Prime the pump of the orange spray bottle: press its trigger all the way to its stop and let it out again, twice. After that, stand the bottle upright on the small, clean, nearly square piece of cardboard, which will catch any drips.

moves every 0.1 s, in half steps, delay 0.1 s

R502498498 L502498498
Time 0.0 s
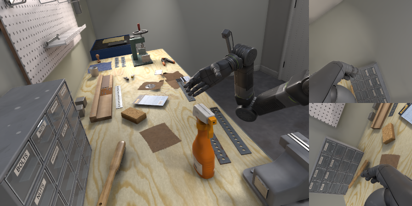C528 R529567400453501412420543542096t515488623i521606624m504606625r487607622l472604602e593630448 L582520319413493549549469582096t515512623i521394624m504394625r487393622l472396602e666543250

Rm500498500
Ri498500500m500481499r500489501l500498501
Ri496500500m500456485r500458494l502476507
Ri495500500m502446462r502437467l506446496
Rm502461457r503451448l507440468
Ri498500500m502484471r502479458l504464455
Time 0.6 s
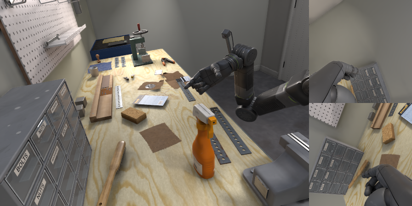C528 R530567400453501412420543542076t515488623i517605624m505552598r489548601l476560605e594630448 L582520319413493549549469582096t515512623i521394624m504394625r487393622l472396602e666543250

Rl501490466
Rm500499494l500500487 L502500498
Rm500500495r500501495l501500495
R503496493507498503500r500501496l500501497
R505492487514494509500l500501497
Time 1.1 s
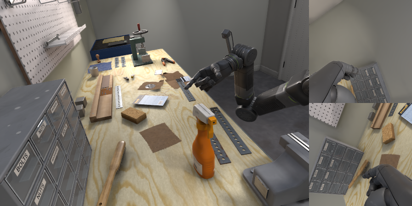C528 R529567400453501412420543542072t515488623i515606624m506544575r490540568l479538561e594630448 L582520319413493549549469582096t515512623i521394624m504394625r487393622l472396602e666543250

R506486474528488516500
R508480463540482522500
R510476455549478526500
R512476452552476529500
R512478452555476533500
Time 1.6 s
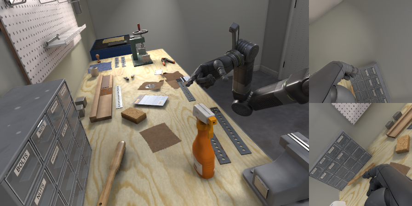C528 R531564393464521409410517540072t515488623i515606624m506544574r490540566l478539559e589624451 L582520319413493549549469582096t515512623i521394624m504394625r487393622l472396602e666543250

R512478452557474534500
R510480453555476533500
R510482455555476533500
R511484457555474533500
R509484457555474535500
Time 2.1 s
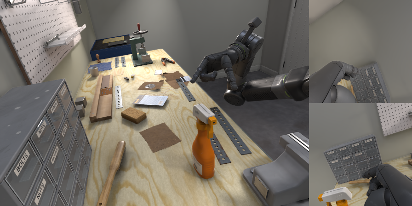C528 R534561382471553420405476518072t515488623i515606624m506544574r490540566l478539559e581611455 L582520319413493549549469582096t515512623i521394624m504394625r487393622l472396602e666543250

R509486459553474535500
R509488459553474535500
R510490461553474535500
R508490463553472535500e477444499
R507492466553472535500e479448499
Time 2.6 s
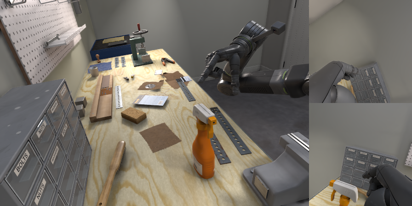C528 R536559373467576444416449479072t515488623i515606624m506544574r490540566l478539559e573597456 L582520319413493549549469582096t515512623i521394624m504394625r487393622l472396602e666543250

R507494468553472535500e481450498
R507498468552472537500e482456492
R507498470552472537500
R506500472552472537500
R504502474551470535500
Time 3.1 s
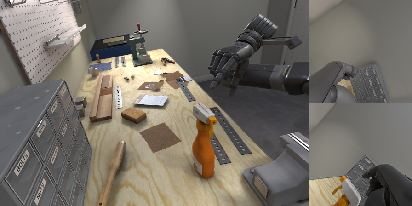C528 R536559367453583472443446438072t515488623i515606624m506544574r490540566l478539559e568585455 L582520319413493549549469582096t515512623i521394624m504394625r487393622l472396602e666543250

R502506475551470535500
R503506479549470536500
R502506481550470538500
R502508483550468538500
R501510485550468538500
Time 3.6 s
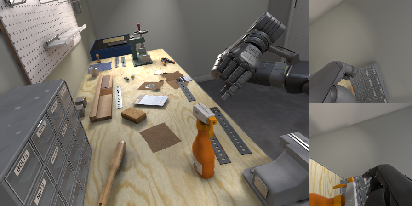C528 R536560363432573492477468408072t515488623i515606624m506544574r490540566l478539559e565577452 L582520319413493549549469582096t515512623i521394624m504394625r487393622l472396602e666543250

R499512488550468538500
R499512488547468536500
R498512490544468533500
R499512494537472528500
R499510496528480522500
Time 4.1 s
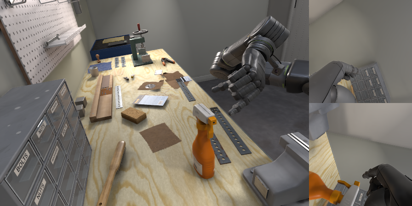C528 R534563360415552496508506401072t515488623i515606624m506544574r490540566l478539559e563574450 L582520318413493549549469582096t515512623i521394624m504394625r487393622l472396602e666543250

R500504498518488514500
hold
hold
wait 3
R504498499
R504496499
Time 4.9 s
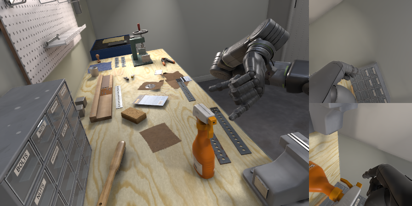C528 R534564360411545494515517403072t515488623i515606624m506544574r490540566l478539559e563574450 L582520319413493549549469582096t515512623i521394624m504394625r487393622l472396602e666543250

hold
hold
hold
R500512498503498503500
R497524497504496507500
R491534498509492512500
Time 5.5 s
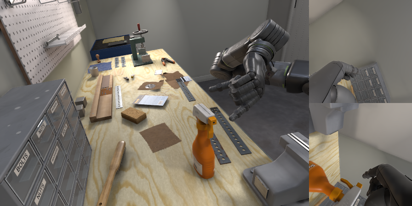C528 R534565360410544494515518403072t515488623i515606624m506544574r490540566l478539559e563574450 L582520318413493549549469582096t515512623i521394624m504394625r487393622l472396602e666543250

R487532499512488518500
R483530498515486519500
R481528496512488518500
R476522495507492511500
R472520496503496505500
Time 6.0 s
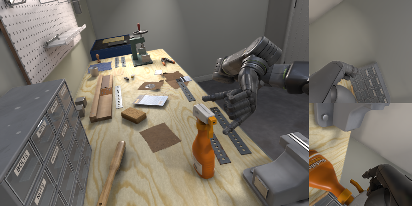C528 R529572359406532489521530407072t515488623i515606624m506544574r490540566l478539559e566581453 L582520319413493549549469582096t515512623i521394624m504394625r487393622l472396602e666543250

R472514496e508498508
R476510495e505494505
R487504497e502498502
hold
hold
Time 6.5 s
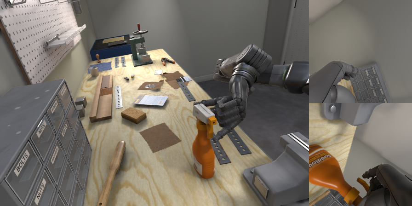C528 R523576358406531489521531407072t515488623i515606624m506544574r490540566l478539559e568582454 L582520319413493549549469582096t515512623i521394624m504394625r487393622l472396602e666543250

R502498500
hold
Rt500505501i500496501
hold
Rt500505501i500495501
Rt500507501i500492501
Rt500506500
Rt500505500i500499500
Rt500506501i500492501
Rt500521502i500475502m500500497r500500497l501501498
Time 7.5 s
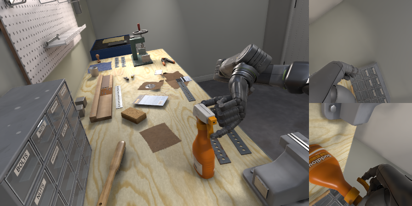C528 R523576358406531489521531407059t515497624i515597625m506544574r490540566l478539559e568582454 L582520318413493549549469582096t515512623i521394624m504394625r487393622l472396602e666543250

Rt501537499i502460498
Rt502542497i503458496m500500497r500500497l501501497
Rt505540495i502464494m500500497r500500497
Ri502463494m500500497r500500497l500500498
R502496500500500502500i501463494m500500497r500500497l500500498
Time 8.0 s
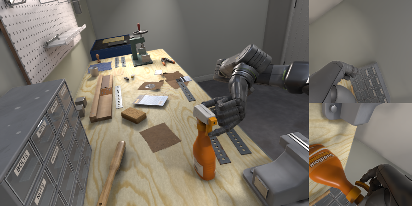C528 R523576359406531489521531407047t514504625i517588627m506544570r490540562l479540556e568582454 L582520318413493549549469582096t515512623i521394624m504394625r487393622l472396602e666543250

Rt504538495m500500497r500500497l500500498
R500496502502500502500
R501496504504500501500t504538495m500500497r500501497l500501498
hold
R503498503504500501500m500500497l500501498
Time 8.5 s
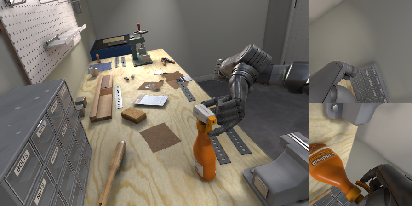C528 R523576359405531489521533408047t516504626i515589627m506544566r490540558l478541553e568582454 L582520318413493549549469582096t515512623i521394624m504394625r487393622l472396602e666543250

R501498504
R501498504504500501500t501538495m500501499r500501499
hold
hold
Rt500538495r499502499
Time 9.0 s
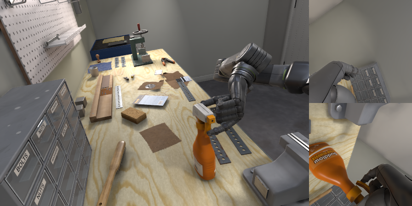C528 R523575360405530490521536409048t517504626i514589627m506545563r490542556l478542551e568582454 L582520318413493549549469582096t515512623i521394624m504394625r487393622l472396602e666543250

hold
hold
R503498497498500500500t500519500i502480500r500499500
R505496495496500499500t501500500i500499500
R505498495496500499500t500499500i499501500
R503498495496500499500t500499500i499501500
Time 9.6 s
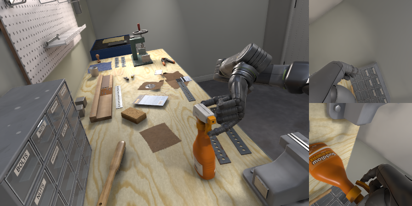C528 R523575359405531490521534408053t517501625i515593626m506545563r490542556l478542551e568582454 L582520319413493549549469582096t515512623i521394624m504394625r487393622l472396602e666543250

R503498495496500499500t499501501i500497501
R503498495496500499500t500502501i501497501
Rt499495499i501505499m500499504r500498502l501498502
R502498498t499492498i501509498m500498507r500499506l501498503
Rt499491497i501510497m500499507r500499505l501499505
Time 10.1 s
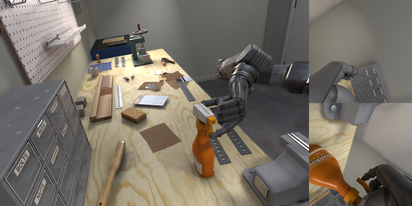C528 R523576359406531489521531407062t516494625i515599625m506544566r490541557l478540552e568582454 L582520319413493549549469582096t515512623i521394624m504394625r487393622l472396602e666543250

Rt499494499i500504499m500500506l500499504
Rt499498500i500501500r500500502
Rt500508502i500492502m500500503r500500505l500500504
R500498500t500511502i500495502r500500504
R498498502t500506501i500496501
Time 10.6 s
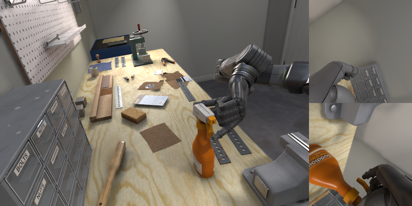C528 R523576359406531489521531407067t515491624i515601625m506543574r490540565l478539559e568582454 L582520319413493549549469582096t515512623i521394624m504394625r487393622l472396602e666543250

Rt500500501i500494500
R502498500500498500500
R502496500t500504502i500496501
R500496502502500502500t500522504i500482503m500500498r500500498l501500498
Rt500537502i501465501m500500497r500500497
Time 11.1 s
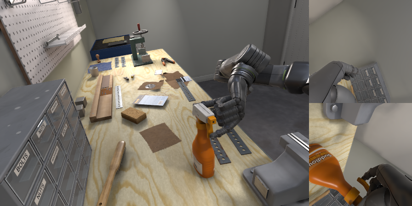C528 R523575359406531488522531408061t515495625i515597626m506543574r490540566l478539560e568583455 L582520318413493549549469582096t515512623i521394624m504394625r487393622l472396602e666543250

R500498502504500501500t501541500i503458498m500500497r500500497l501500497
R502496502504500501500t503537498i502463496m500500497r500500497
R503496503504500501500i502463496m500500497r500500497l501500497
R501498504504500501500t502533498m500500497r500500497
R501498504m500500497r500500497l500500498
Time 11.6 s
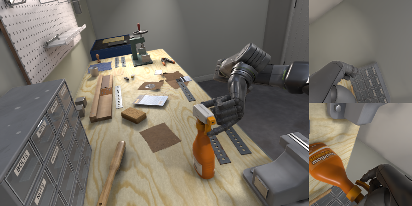C528 R523576360405531489522535409047t516505627i516590627m506543569r490540561l479539555e568582454 L582520318413493549549469582096t515512623i521394624m504394625r487393622l472396602e666543250

Rm500500497r500501497l500500498
hold
Rm500500497r500501498l500501498
hold
hold
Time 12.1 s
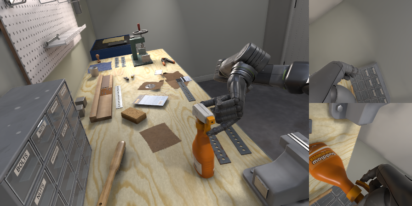C528 R523576360405530489521535409047t516505627i516590627m506543564r490541557l479540552e568583455 L582520318413493549549469582096t515512623i521394624m504394625r487393622l472396602e666543250

R503498497t500518501i500479500
R503496495496500499500t500502500i500498500m500500501l500500501
R503496493t500499500i500501500r500500501
R503496493494500499500i500501500
R503498493496500499500t499501500i500498501
R503500495496500499500t499502500i501497501
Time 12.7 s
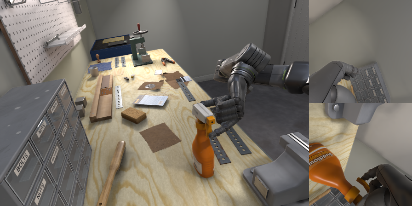C528 R523575359405531489522532408058t516498626i516598626m506543565r490541558l478540553e568583454 L582520319413493549549469582096t515512623i521394624m504394625r487393622l472396602e666543250

Rt499498500i501502500m500500503r500500502l500500502
Rt499494498i500505498m500500506r500499504
Rt499492498i500508498m500500506
Rt499492497i499508497m500500506l500500502
Rt500495498i500505498r500500502
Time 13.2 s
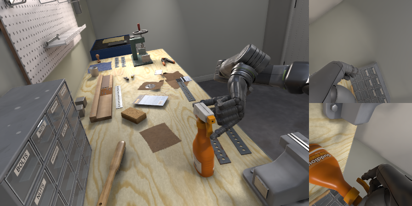C528 R523576359406531488522531407068t515490624i516603625m506543571r490540562l478540555e568583455 L582520319413493549549469582096t515512623i521394624m504394625r487393622l472396602e666543250

Rt500499500r500500502
R513492501r500500502l500500502
R530484505i499500500r500500503l501499503
R543472509494506491500m500500501
R547464508484518477500
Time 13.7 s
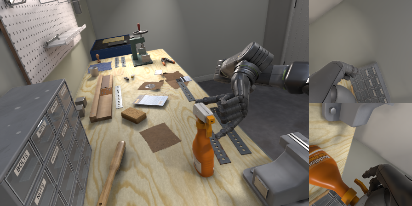C528 R526574360406531488522531407072t515487623i515606623m506543574r490540565l478540559e568583455 L582520319413493549549469582096t515512623i521394624m504394625r487393622l472396602e666543250

R540456503475526465500
R531458501473530461500
R520460499475526465500
R516460500482520473500
R512468499488512484500
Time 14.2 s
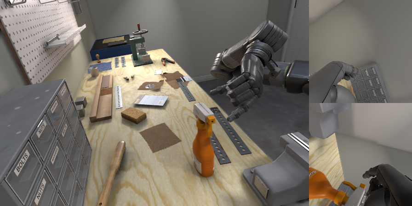C528 R534565361416555498507508401072t515488623i515606623m506543574r490540566l479539559e564575451 L582520318413493549549469582096t515512623i521394624m504394625r487393622l472396602e666543250

hold
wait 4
Ri501500500
Ri502500500m500501508r500499503
Ri504500500m499506526r500498518l501497511
Ri505500501m498532545r497518545l500505533
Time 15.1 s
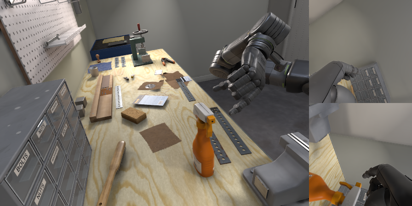C528 R535563361419559499504504400072t515488623i516605624m506543580r491539568l479539560e563572450 L582520319413493549549469582096t515512623i521394624m504394625r487393622l472396602e666543250

Rm498553539r495556551l496534547
Rm499548520r496561533l491563530
Ri501500500m500527504r500546508l494552509
Rm500515500r502519498l498528495
Rr501508498l500511495
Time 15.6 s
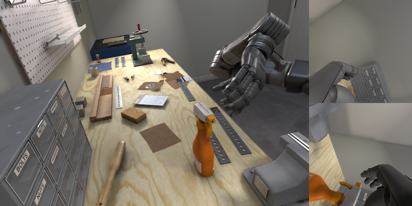C528 R535563361419559499504504400096t515488623i521605624m504598625r486599623l472593607e563572450 L582520319413493549549469582096t515512623i521394624m504394625r487393622l472396602e666543250

R502496498498502498500t500504501i500493501m500493500r500497499l500485504
R500490498494508491500t500510501i500487501m500488500r500490500l500495503
R496484499485516481500t500513501i500486501m500488500r500488500l500497502
R492478500477526470500t500513500i500488500m500489500r500488500l500498501
R487476499471532462500t500512500i500488500m500488500r500488500l500490502
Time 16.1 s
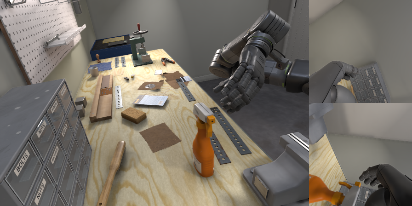C528 R535562361423563501499499400081t515497624i521593625m504593625r487596622l472594607e562570449 L582520319413493549549469582096t515512623i521394624m504394625r487393622l472396602e666543250

R484474502465536457500t500513500i500489500m500488500r500488500l500490501
R481476504465538453500t500512500i500495500m500495500r500489500
R479480505465538453500t500504500i500495500m500495500r500495500l500496500
R479484507465538455500t500503500i500496500r500496500l500496500
R477486507463538455500t500501500i500499500m500499500
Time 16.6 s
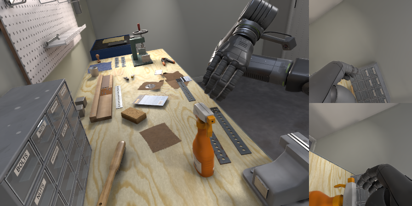C528 R531558362451587499465479409050t515515624i521579626m504579625r487579622l472582609e561566447 L582520318413493549549469582096t515512623i521394624m504394625r487393622l472396602e666543250

R477488509465538455500t501512499i500495499m500497499
R476492510465538455500t500502500i500499500m500499500
R476496510465538455500
R475502508463538455500
R477506507465538455500
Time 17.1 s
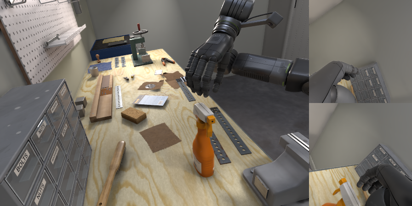C528 R526556364485597480429476434042t515519624i521575625m504576625r487577622l472579609e561566447 L582520318413493549549469582096t515512623i521394624m504394625r487393622l472396602e666543250

R479514507465536457500
R482520502468534460500
R487530497474530465500
R493534489479522472500
R501536485488514482500
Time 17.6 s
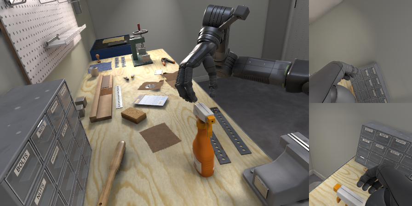C528 R522560364509589455407491464044t515518624i521576626m504576625r487577622l472579609e562572449 L582520319413493549549469582096t515512623i521394624m504394625r487393622l472396602e666543250

R504534483494506493500
R506528482
R505522487
hold
hold
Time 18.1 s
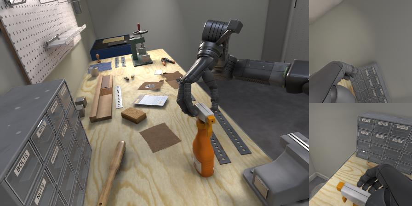C528 R522568360513585449405497470044t515518624i521576626m504576625r487577622l472579609e563576451 L582520318413493549549469582096t515512623i521394624m504394625r487393622l472396602e666543250

hold
Rt500504500i500495500m500495500r500495500l500495500
hold
Rt500504500i500494500m500495500r500495500l500495500
Rt500504500i500494500m500495500r500495500l500495500
Rt500504500i500494500m500495500r500495500l500495500
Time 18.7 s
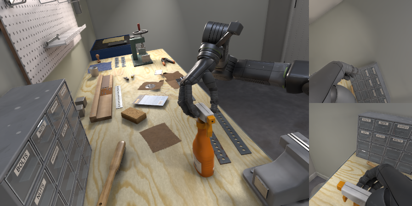C528 R522569360513585449405496470035t515521624i521571626m504571625r487572622l472574609e564576451 L582520318413493549549469582096t515512623i521394624m504394625r487393622l472396602e666543250

Rt500504500i500500499m500495500r500495500l501495500
Rt500504500i500502500m500495500r500495500l501495500
Rt500504500m500495500r500494500l500495500
Rt500505500m500499500r500494500l500495500
Rt500505500r500494500l500495500
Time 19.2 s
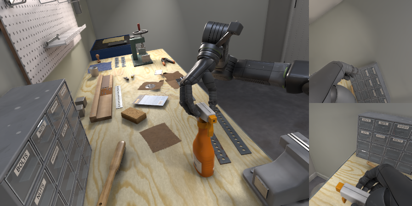C528 R522569360513585449405496470025t515527624i521569626m504564626r487563622l473566609e563576451 L582520318413493549549469582096t515512623i521394624m504394625r487393622l472396602e666543250

Rt500511497i500493498m500496498r500498499l500498500
Rt502524491i499486496m500491496r500498499
Rt504535483i499480493m500488495r501498499
Rt503535483r501494498
Ri500480493m501487495r501493497l500499500
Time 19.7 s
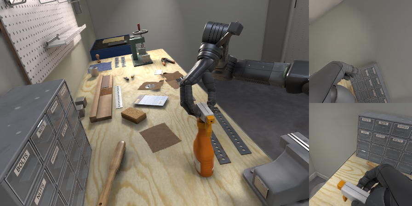C528 R522569360513585449405496470018t516532624i521567625m504564625r487561622l472562609e564576451 L582520319413493549549469582096t515512623i521394624m504394625r487393622l472396602e666543250

hold
Rr501494498
hold
hold
hold
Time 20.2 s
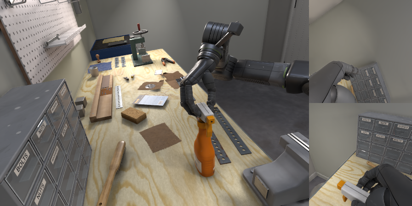C528 R522569360513585449405496470018t517532624i522566625m504564625r488561622l472561609e564576451 L582520318413493549549469582096t515512623i521394624m504394625r487393622l472396602e666543250

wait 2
R502494498
R502486500
R502474500
R501462504
R499458506
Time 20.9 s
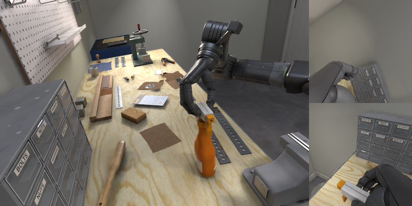C528 R522567360513585449405497470018t517532624i522566625m504564625r488561622l472561609e563575450 L582520318413493549549469582096t515512623i521394624m504394625r487393622l472396602e666543250

R498462509
R497472507
R499482504
hold
hold
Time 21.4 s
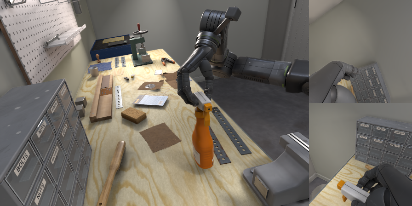C528 R521561361513585449405496470018t517532624i522566625m504564625r488561622l472561609e562571449 L582520318413493549549469582096t515512623i521394624m504394625r487393622l472396602e666543250

hold
R496490511
R487486524500502500500t501533484
R473480543500504500500
R462480556500508500500
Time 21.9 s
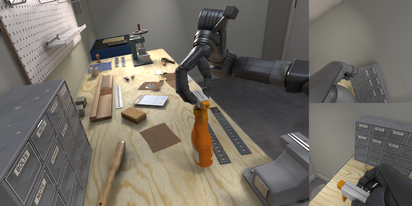C528 R519560364513585448405497470018t516532624i522566625m504564625r488561622l472561609e562572449 L582520318413493549549469582096t515512623i521394624m504394625r487393622l472396602e666543250

R449480573500512500500
R441482583500516502500
R437486590500518502500
R439492590500520500500
R442498585502522500500
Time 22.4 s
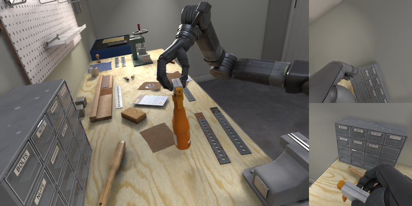C528 R506557381507585447402496480018t516532624i522566625m504564625r488561622l472561609e563574450 L582520319413493549549469582096t515512623i521394624m504394625r487393622l472396602e666543250

R448502576502522502500
R454510566500520502500
R462518556500518500500
R471524544500512500500
R480528531500508502500
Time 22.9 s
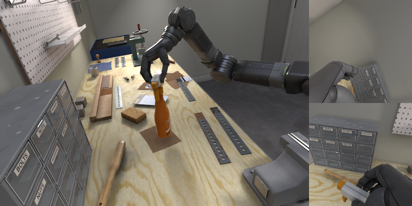C528 R492560399499585447400497497018t516532624i522566625m504563625r488561622l472561609e564577451 L582520318413493549549469582096t515512623i521394624m504394625r487393622l472396602e666543250

R492528518
R497524507e510514510
R500518502e508510506
R502512500e505506505
R504504499
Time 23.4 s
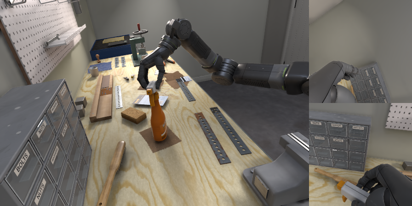C528 R488567404496585447400496501018t516532624i522566625m504563625r488561622l472561609e566582453 L582520318413493549549469582096t515512623i521394624m504394625r487393622l472396602e666543250

R504498499
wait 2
R504498499t500518494i499490497m500493497r500497499
Rt500501500i500499500m500499500r500499500
Rt500499500i500501500m500501500r500501500l500501500
Rt500499500i500502500m500502500r500502500l500502500
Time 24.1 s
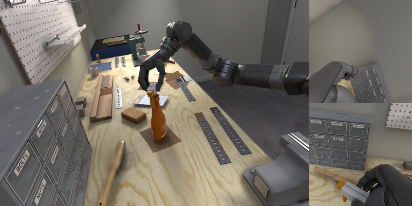C528 R489569404496585447400496501020t516530624i521566625m504564625r488561622l472561609e567583453 L582520318413493549549469582096t515512623i521394624m504394625r487393622l472396602e666543250

Rt500499500i500502500m500502500r500503500l500503500
Rt500498500i500503500m500503500r500503500l500504500
Rt499490499i500508500m500508499r500510500l500512500
Rt499484499i500514500m500513499r500514500l500516500
Rt499483500i500517500m500516500r500518500l500519500
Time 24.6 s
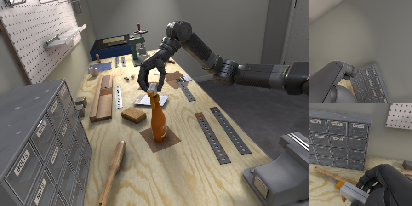C528 R489569404496585447400496501030t516526624i521572625m504569625r488566622l472568609e567583453 L582520319413493549549469582096t515512623i521394624m504394625r487393622l472396602e666543250

Rt499486500i500515500m500515500r500513500l501516499
Ri500508500r500511499
Rt500496500i500501500m500504500
Ri500498500l500501500
Rr500501500
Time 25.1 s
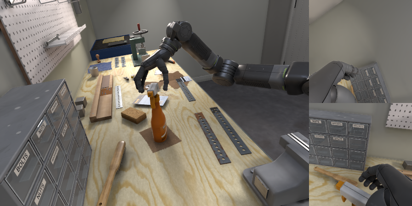C528 R489569404496585447400496501068t515506624i521590625m504588625r487588621l473590609e567583453 L582520319413493549549469582096t515512623i521394624m504394625r487393622l472396602e666543250

hold
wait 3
R501490504
R503476514
R506454525
R509430539
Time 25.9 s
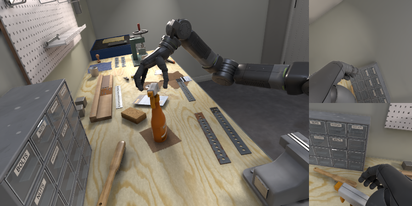C528 R489566406496585447400496501068t515505624i521589625m504588625r487589621l473590609e566582453 L582520318413493549549469582096t515512623i521394624m504394625r487393622l472396602e666543250

R517416545
R529414547
R537428537
R538446524
R529470510
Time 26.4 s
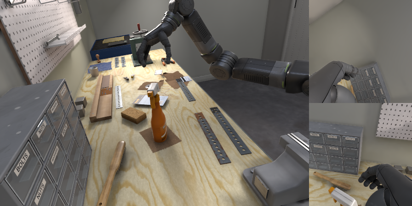C528 R494548416496585447400496501068t515505624i521589625m504588625r487589621l473590609e564573451 L582520319413493549549469582096t515512623i521394624m504394625r487393622l472396602e666543250

R517488502
hold
hold
hold
hold
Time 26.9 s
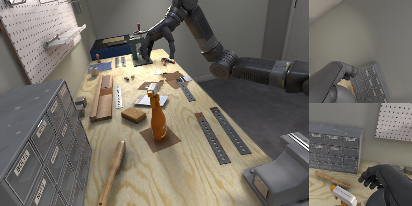C528 R497546417496585447400496501068t515505624i521589625m504588625r487589621l473590609e564572451 L582520319413493549549469582096t515512623i521394624m504394625r487393622l472396602e666543250

hold
hold
hold
hold
hold
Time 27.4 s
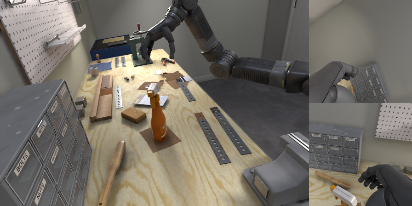C528 R497546417496585447400496501068t515505624i521589625m504588625r487589621l473590609e564572451 L582520319413493549549469582096t515512623i521394624m504394625r487393622l472396602e666543250

done
